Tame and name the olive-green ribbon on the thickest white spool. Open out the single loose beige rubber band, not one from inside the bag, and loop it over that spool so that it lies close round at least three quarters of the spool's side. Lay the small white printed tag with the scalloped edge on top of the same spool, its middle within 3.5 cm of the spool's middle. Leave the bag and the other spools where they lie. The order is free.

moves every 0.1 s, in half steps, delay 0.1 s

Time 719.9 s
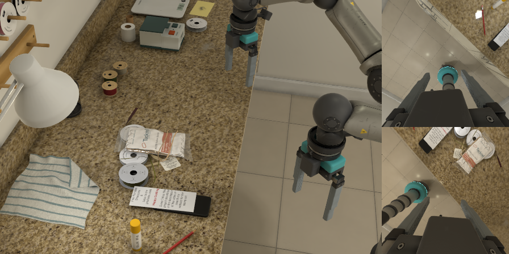C540 R536719560501600500445500583080e594671591 L566716443500600500444501583080e632668433

hold
R500506500 L500506500
R500520500e500518500 L500520500e500518500
R500536500e500536500 L500536500e500536500
R500546500e500546500 L500546500e500546500
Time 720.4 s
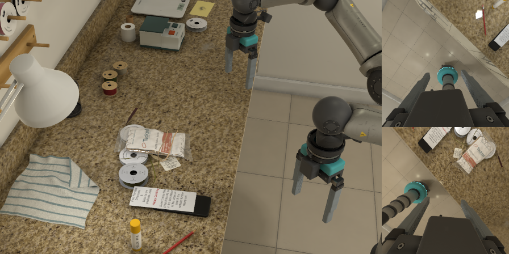C540 R536722560501600500444500583080e594673592 L566719443500600500444501583080e632669433

R500546500e500546500 L500546500e499544498
R500538500e499540498 L500540500e500542500
R500524500e501528497 L500524500e499530503
hold
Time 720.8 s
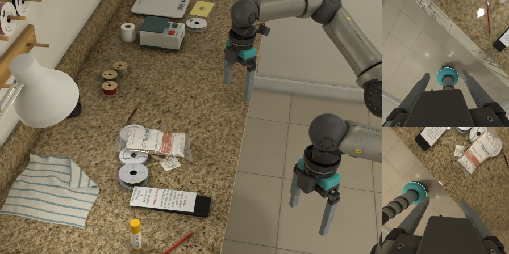C540 R536731560501600500444500583080e594682592 L566728443500600500444501583080e632679432

hold
hold
hold
hold
R498500501
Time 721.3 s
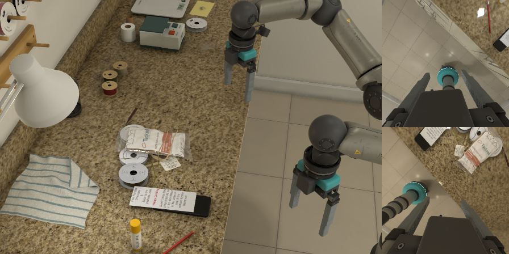C540 R536732560501600500444500583080e594684591 L566728443500600500444501583080e632681433

R494500507499506503500
R488500517498516505500e501514511
R478502530495526509500e499528518
R468506541494538511500e499538522
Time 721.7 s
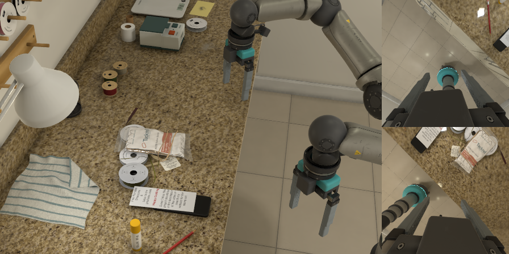C540 R534732563498600499451500587080e594685592 L566728443500600500444501583080e632681433

R462512551492550512500e496548524
R456518558489560514500e492560526
R451526560486568513500e491570524
R446534560483576512500e483578516
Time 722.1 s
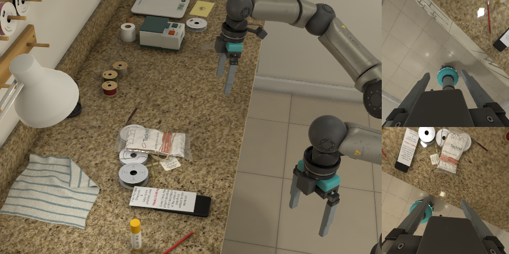C540 R524736575486599494495505600080e593699599 L566728443500600500444501583080e632681433

R444546554482582508500e477582506
R443556544480584505500e472588495
R443562528479586503500e463584482
R442564509478586499500e457580469
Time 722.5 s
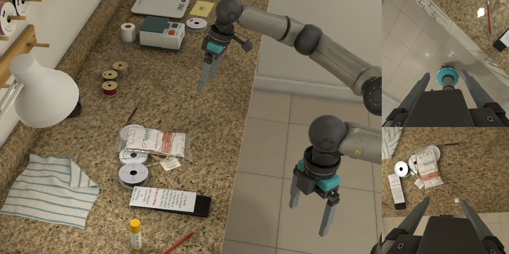C540 R514746584478597491546518587080e588713599 L566728443500600500444501583080e632680433

R443562491479584497500e451570454
R443554471482580495500e447558441
R446546454486576493500e447546432
R449534442489570494500e450530428
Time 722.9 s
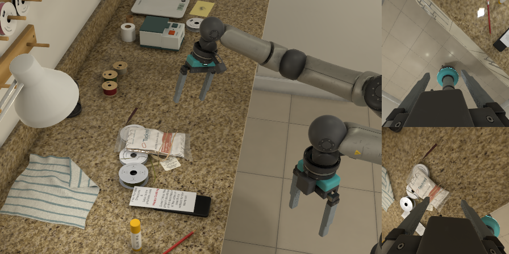C540 R502758580477597492587525542080e578728590 L566728443500600499444501583080e632681433

R453520436491564495500e454518424
R460508432493556499500e459510429
R467498434496548500500e467504432
R473492440497542499500
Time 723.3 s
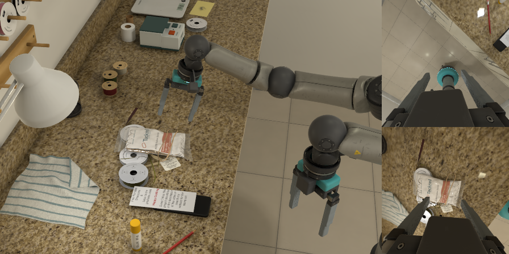C540 R492762565477597496597523498080e568733574 L566728443500600499444501583080e632681433

R478488448498534501500
R485486458499526503500
R491488471501518502500
R495494485500510500500
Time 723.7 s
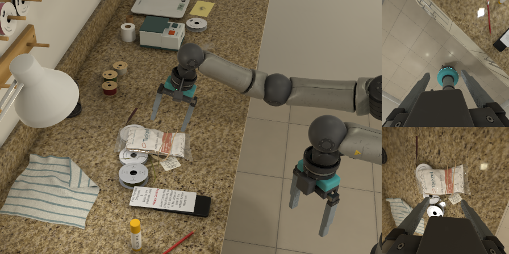C540 R488759555476597501594524475080e563731562 L566728443500600499444501583080e632681433

hold
hold
R500500500500498500496
R498504501
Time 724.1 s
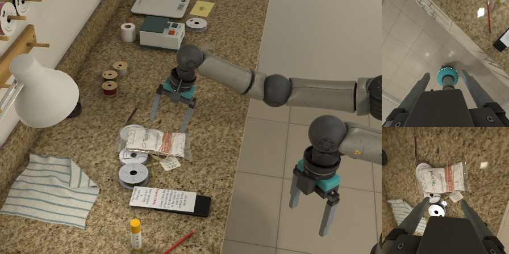C540 R488758554476597502593523473077e563730560 L566728443500600500444501583080e632681433

R498510501500500500484
R496518500
R493524499500500500477
R492528502
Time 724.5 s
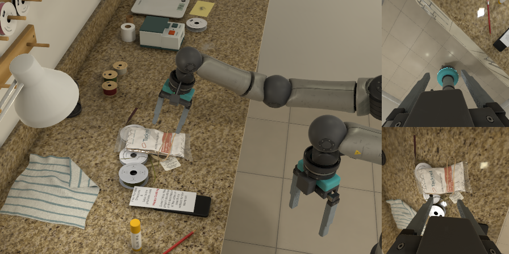C540 R487761554476597502593523473056e563731560 L566728443500600500444501583080e632681433

R492530502501500502477
R494530501
R493528499498500501477
R492528502
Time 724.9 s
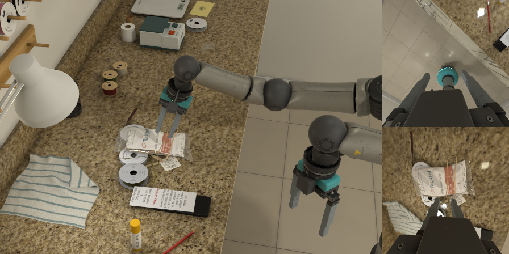C540 R486767554476597502593524473024e563733560 L566728443500600500444501583080e632681433

R494526501500500500489
R496520500
R496514502
hold
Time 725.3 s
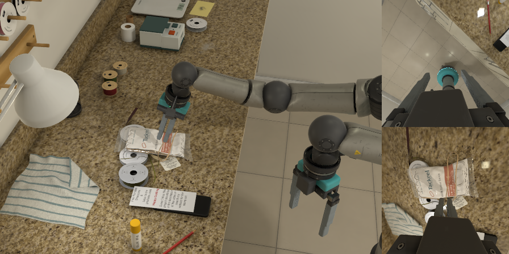C540 R484772554476597502593524473008e563735559 L566728443500600500444501583080e632681433

hold
hold
R499508498
R497518497
R494530496
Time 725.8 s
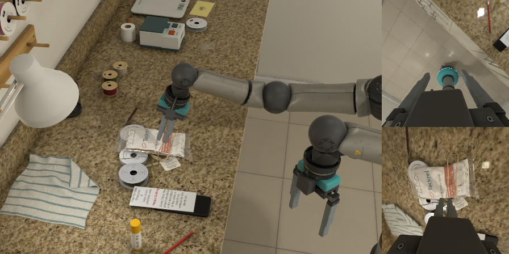C540 R484773554476597502593524473008e563735559 L566728443500600500444501583080e632681433

R493536494
R494536496
R493530499
R496520500
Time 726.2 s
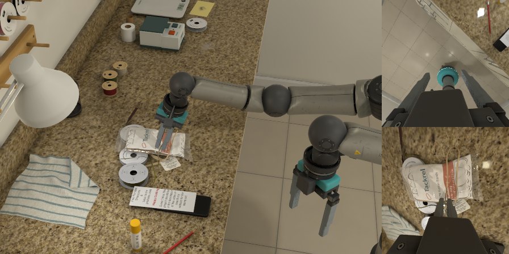C540 R483781553476597502593524473008e563737557 L566728443500600500444501583080e632681433

R497510499
hold
hold
R500500500500500500497
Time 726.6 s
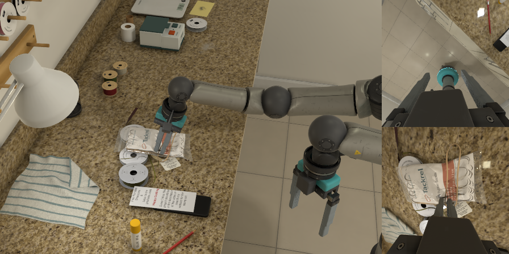C540 R482783553476597502593524473008e563738557 L566728443500600500444501583080e632681433

hold
hold
R500500500500500500505
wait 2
R500500500500500500497
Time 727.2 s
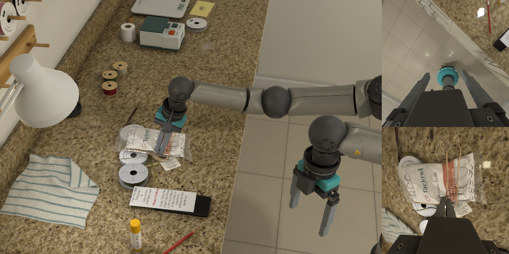C540 R482783553476597502593524473003e563738557 L566728443500600500444501583080e632681433

hold
R500500500500500500505
hold
hold
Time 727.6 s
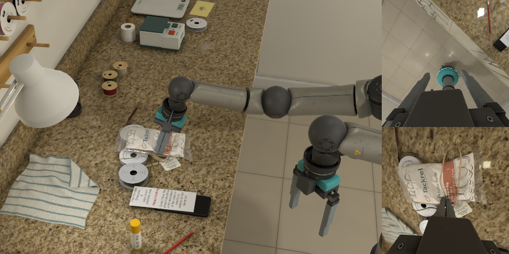C540 R482783553476597502593524473003e563738557 L566728443500600500444501583080e632681433

R500500500500500500497
R500500500500500500507
hold
hold
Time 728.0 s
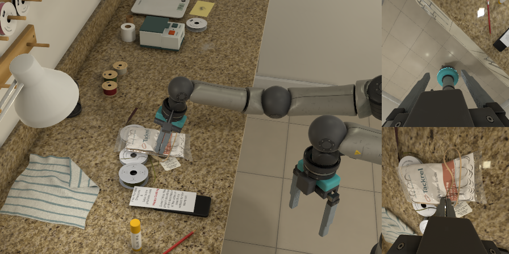C540 R482783553476597502593524473006e563738557 L566728443500600500444501583080e632681433

R500500500500500500497
hold
R500500500500500500506
hold
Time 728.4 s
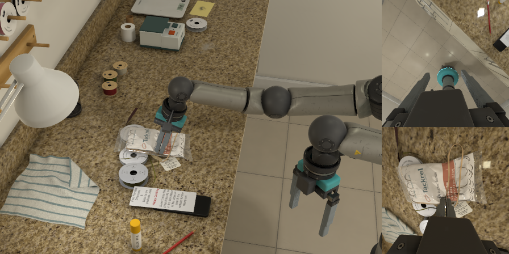C540 R482783553476597502593524473003e563738557 L566728443500600500444501583080e632681433

hold
R500500500500500500495
hold
hold
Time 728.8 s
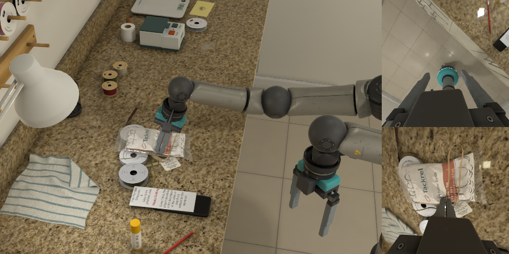C540 R482783553476597502593524473000e563738557 L566728443500600500444501583080e632681433

R500500500500500500505
hold
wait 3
R500492500
R500480500500498500500
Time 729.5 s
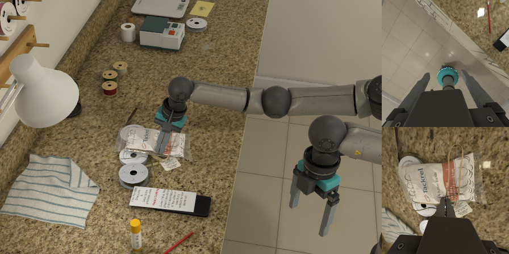C540 R482783553476597502593524473002e563738557 L566728443500600500444501583080e632681433

R500466500501490502500
R499458498504484505500
R498456496508474507500
R498456496509466509500
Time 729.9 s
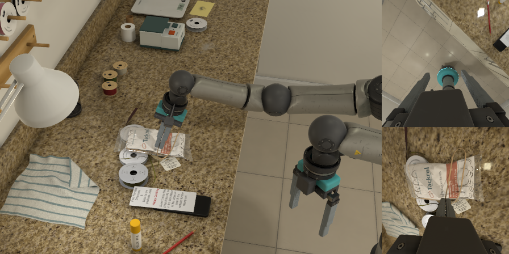C540 R482776553473596502595527482002e563736559 L566728443500600500444501583080e632681433

R498456496508464507500
R497456497509464509500
R496456495509462509500
R498458496509462509500
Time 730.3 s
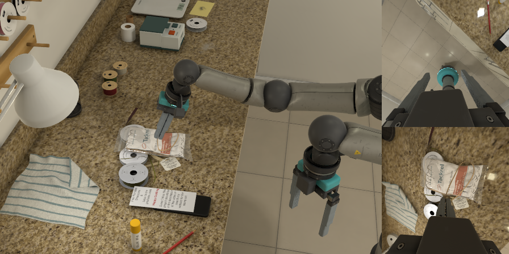C540 R482767552467595500594533506002e564735561 L566728443500600500444501583080e632681433

R498456496507464510500
R496456495507464510500
R495460494509462509500
R494464492509462509500
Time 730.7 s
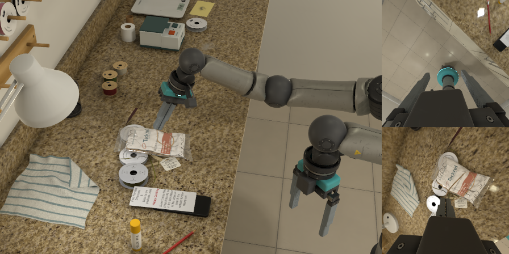C540 R481758551461592495586538533002e564733564 L566728443500600500444501583080e632681433

R490470487509464509500
R488478483509464509500
R486482480509462509500
R485484481509462509500
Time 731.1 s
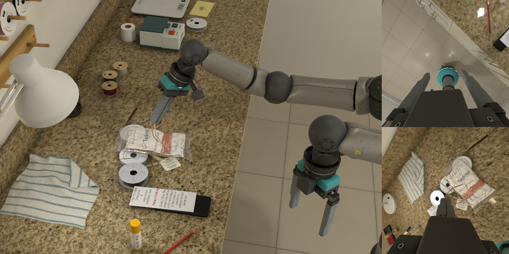C540 R479751548457590489571540558002e564730564 L566728443500600500444501583080e632681433

R484484479507464510500
R484484479507464510500
R485486481509464509500
R487486482509468509500
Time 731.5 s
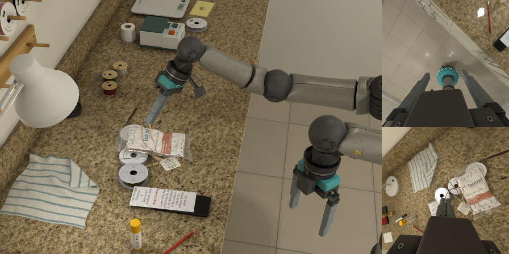C540 R476748544455588482549541577002e562726561 L566728443500600500444501583080e632681433

R490490487506476508500
R492494493504484505500
R496498495501492502500
hold
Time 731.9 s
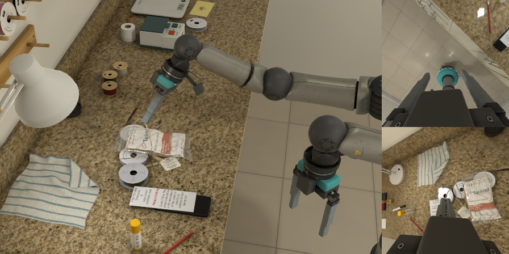C540 R473746541455586477531539587002e562723559 L566728443500600500444501583080e632681433

R500500500500500500500
hold
hold
hold
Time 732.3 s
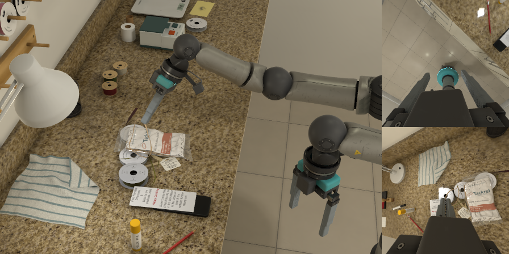C540 R473746541455586477530539587002e562723559 L566728443500600500444501583080e632681433

hold
hold
hold
hold
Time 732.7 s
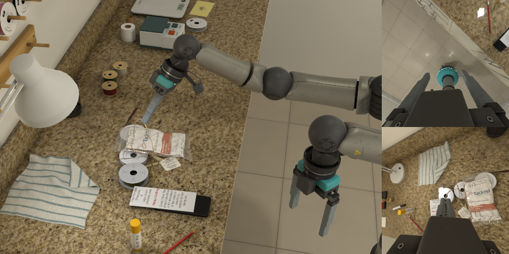C540 R473746541455586477530539587002e562723559 L566728443500600500444501583080e632681433

hold
hold
hold
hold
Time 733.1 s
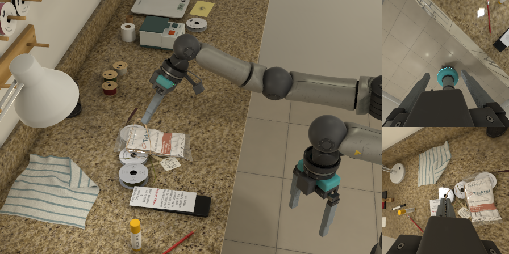C540 R473746541455586477530539587002e562723559 L566728443500600500444501583080e632681433

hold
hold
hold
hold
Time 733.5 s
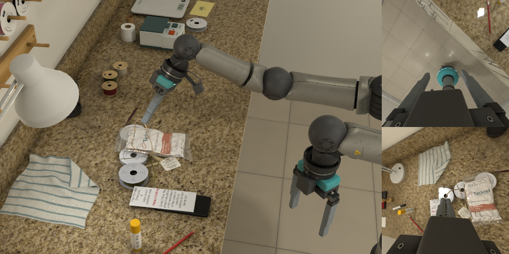C540 R473746541455586477530539587002e562723559 L566728443500600500444501583080e632681433

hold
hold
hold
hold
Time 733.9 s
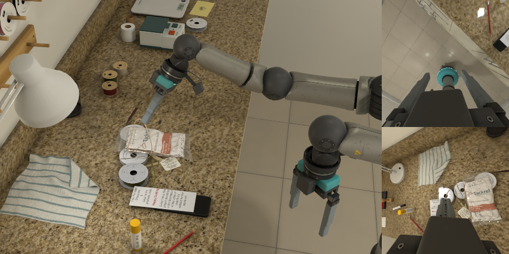C540 R473746541455586477530539587002e562723559 L566728443500600500444501583080e632681433

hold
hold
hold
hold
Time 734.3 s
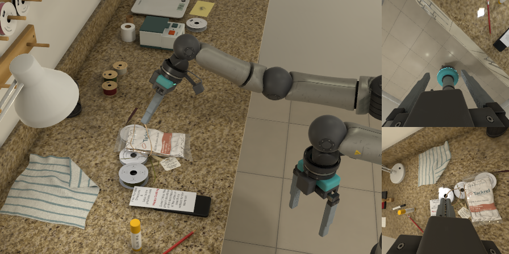C540 R473746541455586477530539587002e562723559 L566728443500600500444501583080e632681433

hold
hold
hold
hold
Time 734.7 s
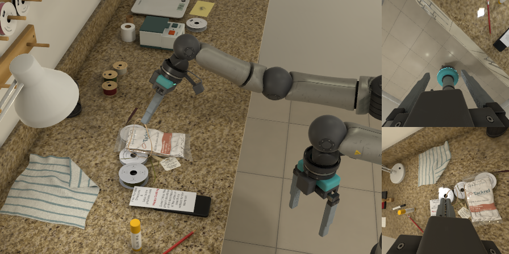C540 R473746541455586477530539587002e562723559 L566728443500600500444501583080e632681433

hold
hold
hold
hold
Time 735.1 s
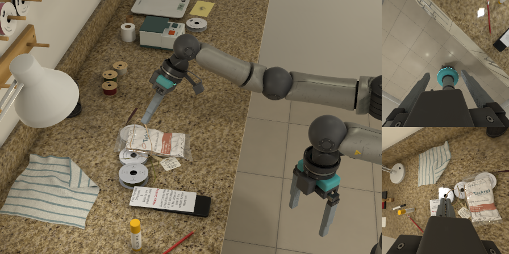C540 R473746541455586477530539587002e562723559 L566728443500600500444501583080e632681433

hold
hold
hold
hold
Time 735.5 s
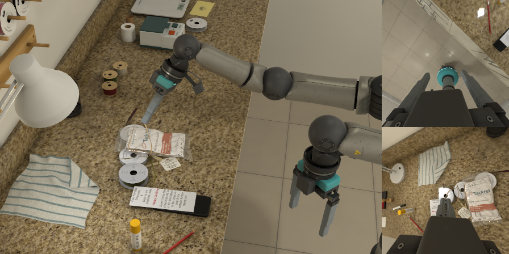C540 R473746541455586477530539587002e562723559 L566728443500600500444501583080e632681433

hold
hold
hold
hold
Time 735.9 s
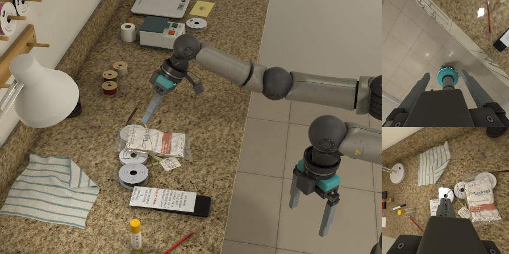C540 R473746541455586477530539587002e562723559 L566728443500600500444501583080e632681433

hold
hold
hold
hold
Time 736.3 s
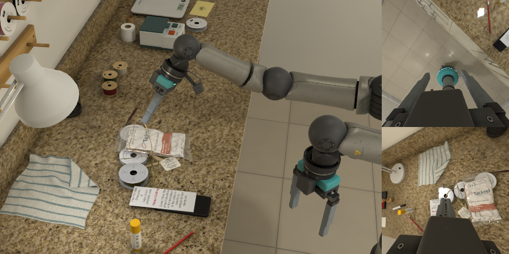C540 R473746541455586477530539587002e562723559 L566728443500600500444501583080e632681433

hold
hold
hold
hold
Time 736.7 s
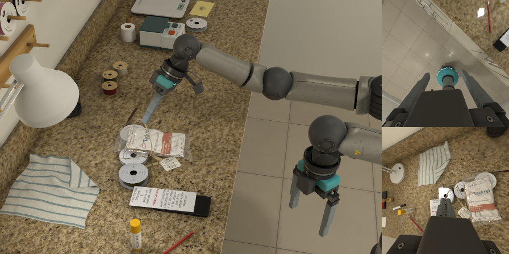C540 R473746541455586477530539587002e562723559 L566728443500600500444501583080e632681433

R503508497499500498500
R504520494500500496500
R504538489499500494500
R502552486499500494500
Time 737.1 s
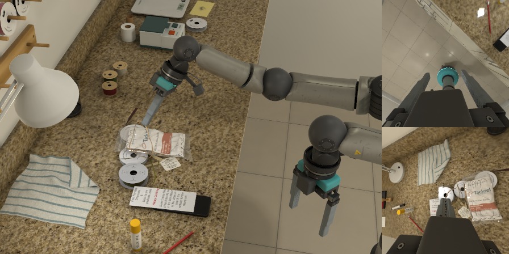C540 R474748540456587477531539587002e562725558 L566728443500600500444501583080e632681433

R498560481
R492560477
R484556470497498503500
R479550463497498508500
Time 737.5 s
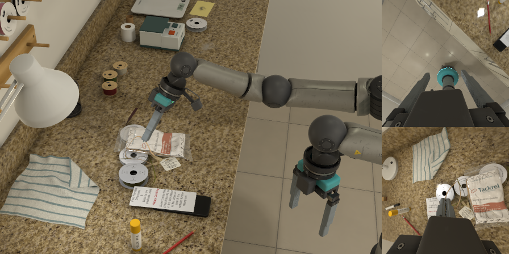C540 R473761536458588476532539587002e562731556 L566728443500600500444501583080e632681433

R475542459497500512500
R470538454496500515500
R469534451495500518500
R468534449494500520500
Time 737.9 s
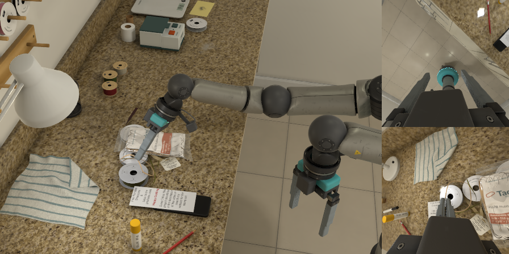C540 R467770526450583473527544586002e562737552 L566728443500600500444501583080e632681433

R468530449493498523500
R470530450495496522500
R478530451497492523500
R483526453500488524500
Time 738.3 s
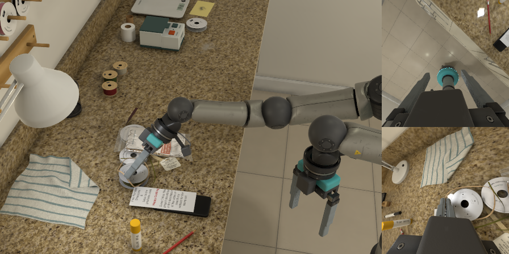C540 R461776516440574469519550584002e563742548 L566728443500600500444501583080e632681433

R491522456503484521500
R496518462507484515500
R502514466508486512500
R505510472506488508500
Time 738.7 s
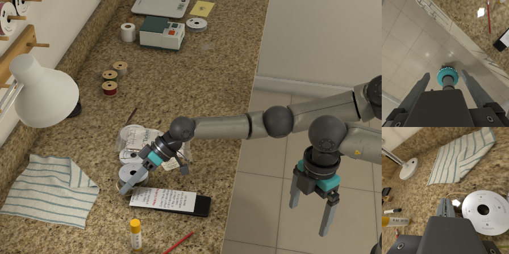C540 R459781507433565464502550586002e564746545 L566728443500600500444501583080e632681433

R504508480502490505500
R503504488502494504500
R502502495
hold
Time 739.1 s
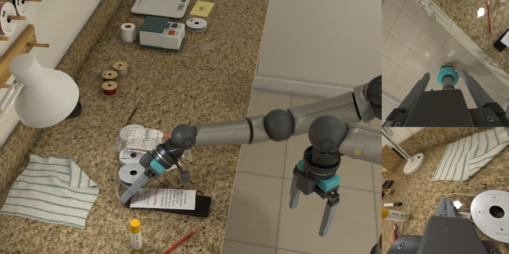C540 R460783502433563461494548588002e565748544 L566728443500600500444501583080e632681433

hold
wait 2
R500500504
R502500508500500500520
R502500508
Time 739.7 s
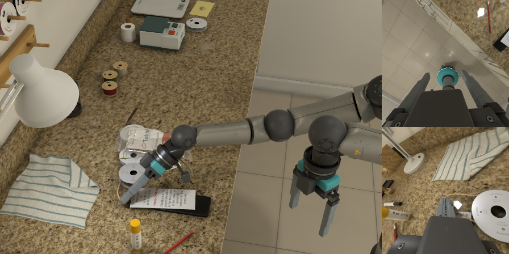C540 R460783502433563461494547588002e565748545 L566728443500600500444501583080e632681433

hold
hold
Re499496507
R503496501
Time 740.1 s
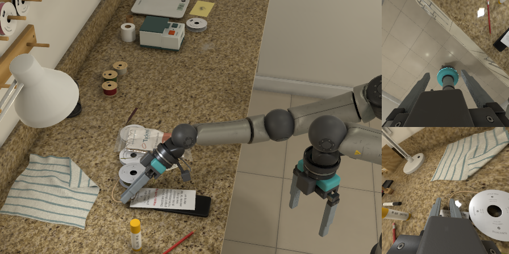C540 R460783503433563461494547588022e565749546 L566728443500600500444501583080e632681433

R507492506
R515486509500498500500
R521476512
R525470517
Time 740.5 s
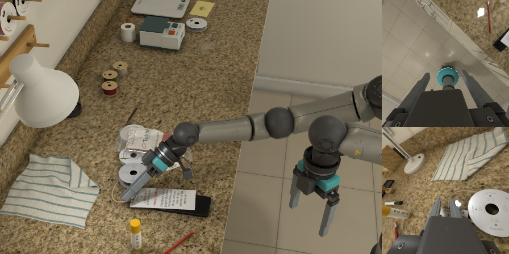C540 R462781505433563461493547588022e567750551 L566728443500600500444501583080e632681433

R527466516
R522470514
R516480510
R509490505
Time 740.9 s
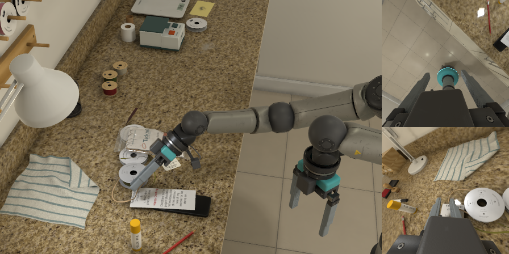C540 R467775508433563461493547588022e568751558 L566728443500600500444501583080e632681433

hold
hold
hold
R502498505501504497500
R508498512502510495505
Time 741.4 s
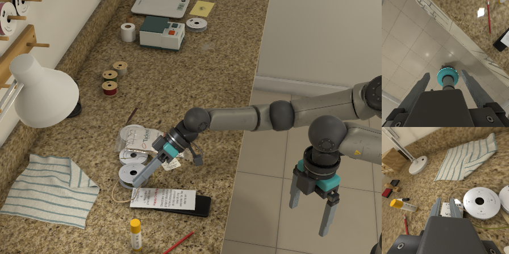C540 R468774509433563461493547588022e569751559 L566728443500600500444501583080e632681433

R514496522504518489500
R521496528505524482505
R524492533506528480500
R526494537508530479504
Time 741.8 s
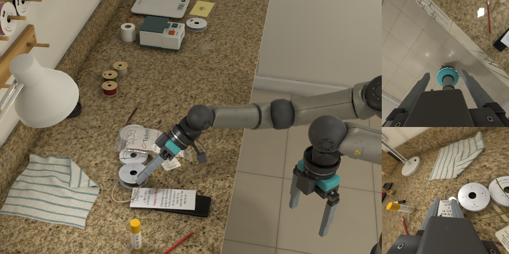C540 R471773513434569471508545589029e568750560 L566728443500600500444501583080e632681433

R526494538508530479500
R526494537505530478503
R527494536505530478500
R527500534507530477506
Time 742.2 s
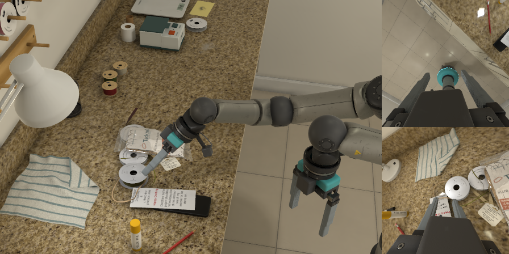C540 R477771522442581491537536585036e566747558 L566728443500600500444501583080e632681433

R527504534508532479500
R528510531506532480505
R530514532505530478500
R530516532507530477506
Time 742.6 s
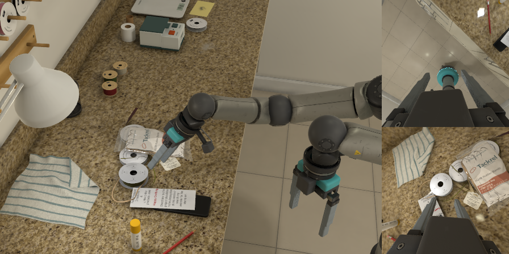C540 R483772529455589507561525575047e565744555 L566728443500600500444501583080e632681433

R528516531508530479500
R528518531506530480506
R527516530506530480500
R525514526506526480500
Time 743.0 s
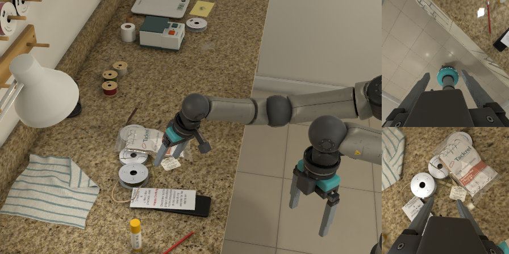C540 R489775536473594519579510560059e563741551 L566728443500600500444501583080e632681433

R520512519504520485500
R513508514503514492500
hold
R503500501
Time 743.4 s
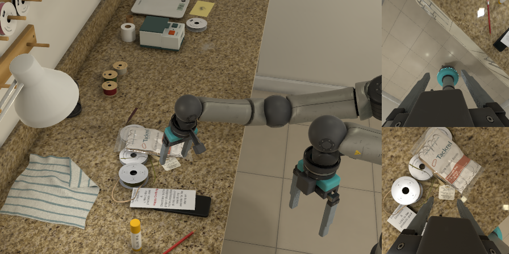C540 R493777540485596525587501549059e562740549 L566728443500600500444501583080e632681433

R500500500500500500500
hold
hold
R499508503
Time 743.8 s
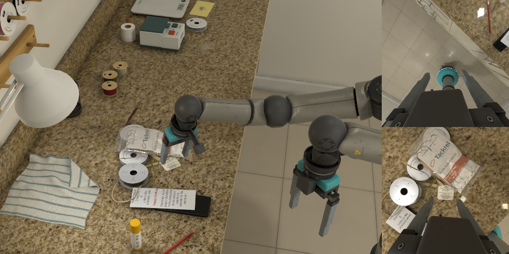C540 R493777540485596525587500549059e562740549 L566728443500600500444501583080e632681433

R496516506
R494528511
R494534511
R494530511500498500500
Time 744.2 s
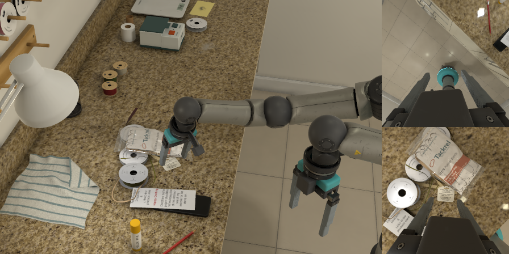C540 R492781541485596525587500549059e563741549 L566728443500600500444501583080e632681433

R497520508
R498510505
R498504501
hold
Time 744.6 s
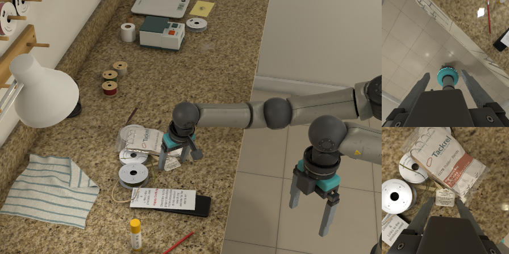C540 R492785543485596525587500550059e563742550 L566728443500600500444501583080e632681433

hold
hold
R500504500
R500510500
R502512499
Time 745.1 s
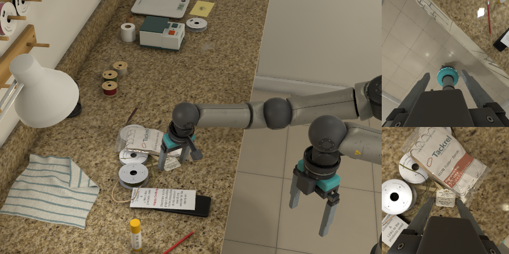C540 R491786543485596525587500550059e563742550 L566728443500600500444501583080e632681433

R500500500
hold
hold
hold
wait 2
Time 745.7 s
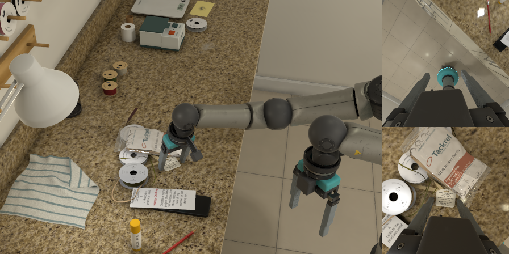C540 R492786543485596525587500550059e563742550 L566728443500600500444501583080e632681433

R500500500500500500486
hold
hold
hold
hold
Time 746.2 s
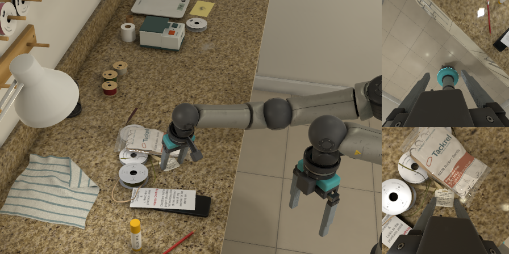C540 R492786543485596525587500550045e563742550 L566728443500600500444501583080e632681433

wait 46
R502496499
R503490497
R503478497
R502464495
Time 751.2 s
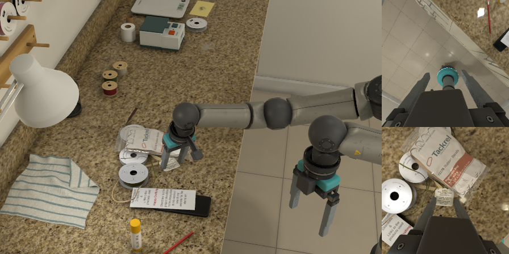C540 R492785542485596525587500550045e563742550 L566728443500600500444501583080e632681433

R503468497
hold
R500498500
hold
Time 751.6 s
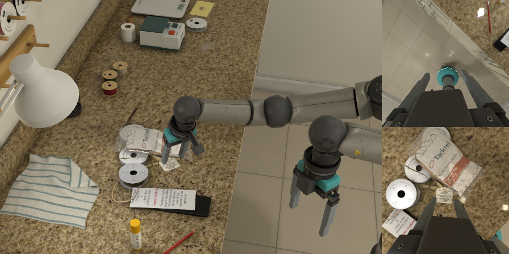C540 R492780542485596525587500550045e563740550 L566728443500600500444501583080e632681433

R499500498500500500504
R498502501499500498500
R496506502498500496511
R494514505498502495500
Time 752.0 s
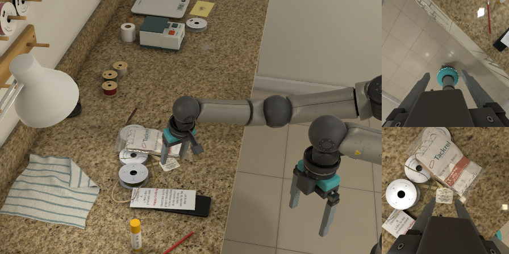C540 R492780542486596525587500550053e562740549 L566728443500600500444501583080e632681433

R491522504496502495500
R493524503
R496520502499500498500
R499514503
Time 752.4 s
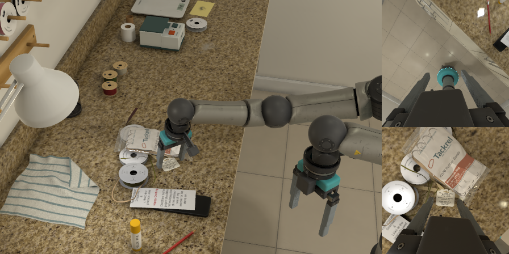C540 R491784543489597523587498549060e562738547 L566728443500600500444501583080e632681433

hold
hold
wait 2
R500502500
R500508500
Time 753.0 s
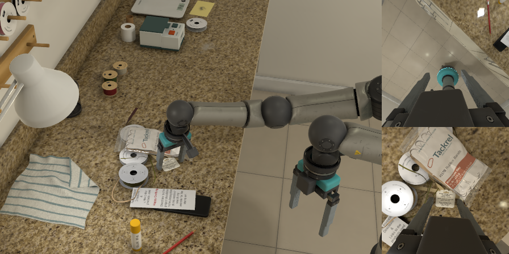C540 R490786543489597523587498549060e562738546 L566728443500600500444501583080e632681433

R500512500
R499512498
R500500500
hold
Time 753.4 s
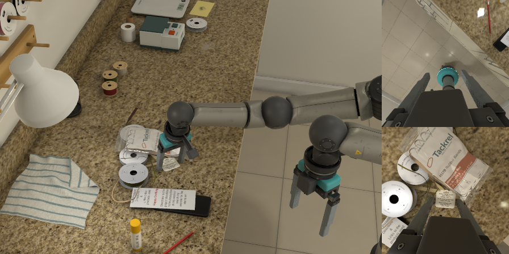C540 R490787543489597523587498549060e562738546 L566728443500600500444501583080e632681433

hold
hold
hold
hold
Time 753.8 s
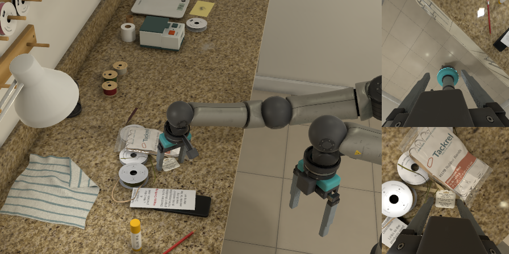C540 R490786543489597523587498549060e562738546 L566728443500600500444501583080e632681433

R500500500500500500485
hold
hold
R500500500
hold
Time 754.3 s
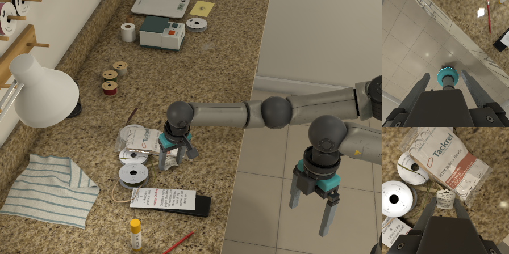C540 R490786543489597523587498549045e562738546 L566728443500600500444501583080e632681433

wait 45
R500498500
R501492497
R502482495
R502468495
R503464497
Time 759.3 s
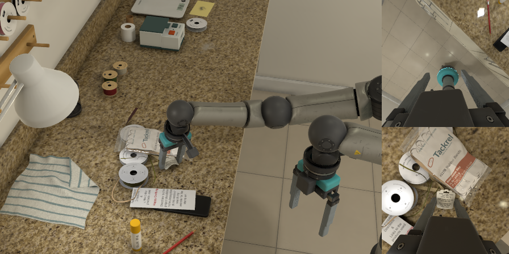C540 R491785542489597523587498549045e562738546 L566728443500600500444501583080e632681433

R504478498
R502494499
hold
hold
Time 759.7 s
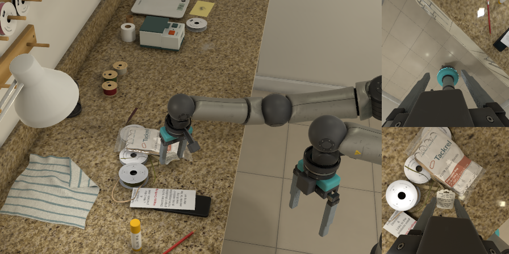C540 R491780542489597523587498549045e561736546 L566728443500600500444501583080e632681433

R490492493
R479482488500498500500
R472476482501492502500
R469476481502484504500
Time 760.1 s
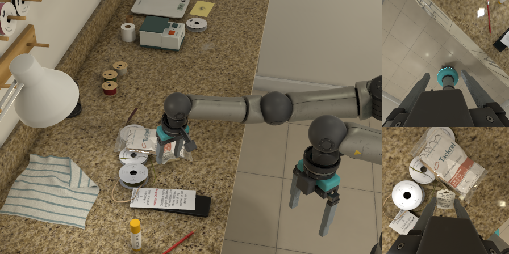C540 R488777540489597523587498550045e560732542 L566728443500600500444501583080e632681433

R474484486502476505500
R478492490503470507500
R481500493504466509500
R482500490504464509500
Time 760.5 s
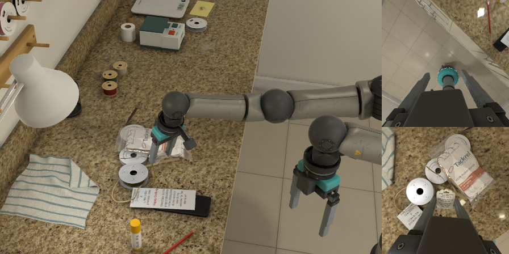C540 R482774537479595522573501568045e560729540 L566728443500600500444501583080e632681433

R484500490503464507500
R484498490503464507500
R483500492504464509500
R483500492504464509500
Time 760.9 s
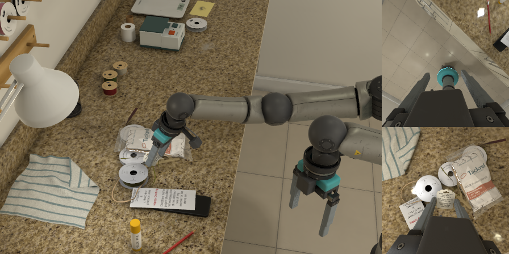C540 R479774535468593517552502585045e561734545 L566728443500600500444501583080e632681433

R483500492503466507500
R484500490502466508500
R485500491502464508500
R483498492504464509500
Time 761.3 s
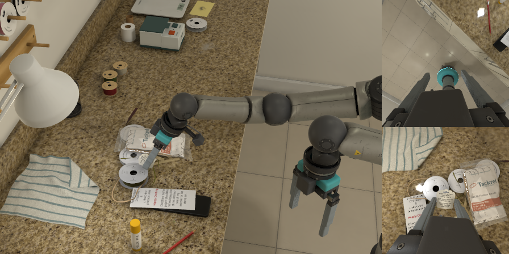C540 R476775533460591510531503595045e562737548 L566728443500600500444501583080e632681433

R482500490504464509500
R484502490503466507500
R485504491503470507500
R482508490502474505500
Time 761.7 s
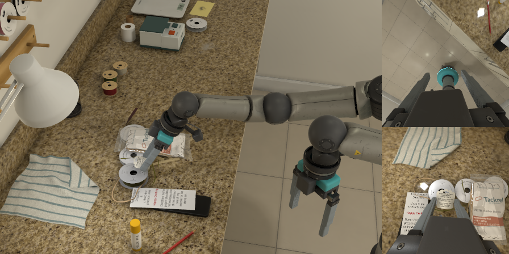C540 R472775531454589501505501600045e562739551 L566728443500600500444501583080e632681433

R482514490502480504500
R484520490501490502500
R489520494501496502500
R492514497
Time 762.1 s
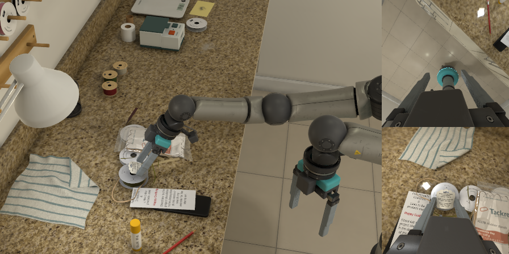C540 R469778529452588496493500600045e562738550 L566728443500600500444501583080e632681433

R497508497
R499502498
hold
hold
hold
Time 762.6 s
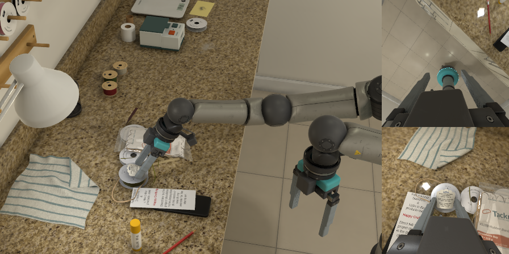C540 R468780529451587496493500600045e562738548 L566728443500600500444501583080e632681433

R500500500500500500513
hold
hold
hold
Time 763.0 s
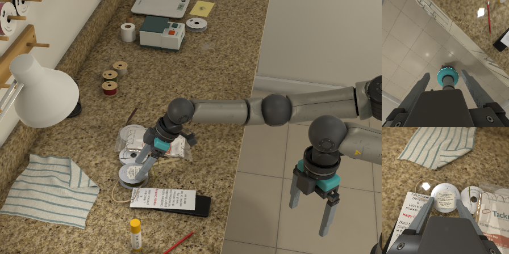C540 R468780529451587496493500600058e562738548 L566728443500600500444501583080e632681433

hold
R504494500
R509484500
R521466502
R532452503
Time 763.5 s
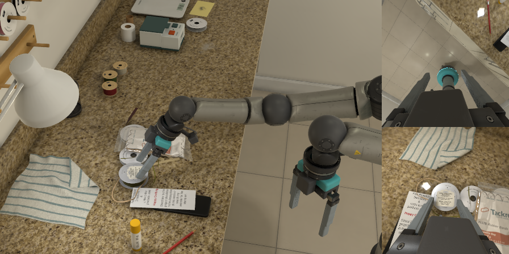C540 R470776529451587496493500600058e563739551 L566728443500600500444501583080e632681433

R541440503
R547434503e508494542
R550434503
R548440504
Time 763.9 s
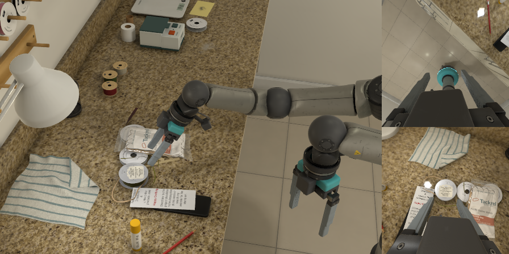C540 R480762530451587497493500600058e564739560 L566728443500600500444501583080e632681433

R536454501
R522470501
R509486500
hold
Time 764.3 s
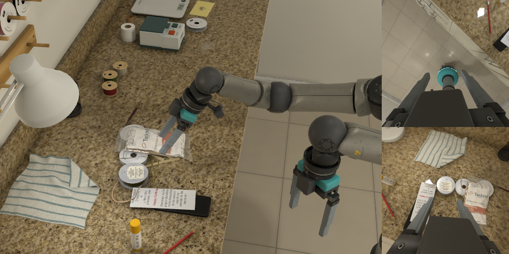C540 R485755530451587497493500600058e565738562 L566728443500600500444501583080e632681433

hold
hold
R500500500
hold
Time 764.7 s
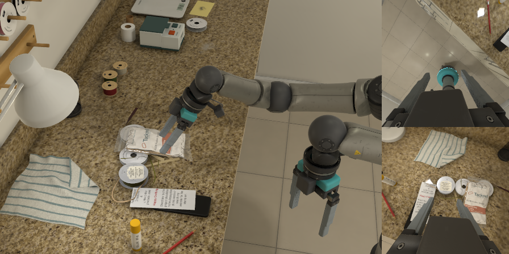C540 R485755530451587496493500600058e565737562 L566728443500600500444501583080e632681433

hold
hold
hold
hold
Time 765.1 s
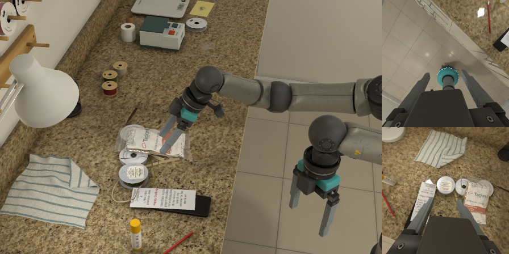C540 R485755530451587496493500600058e565737562 L566728443500600500444501583080e632681433

done
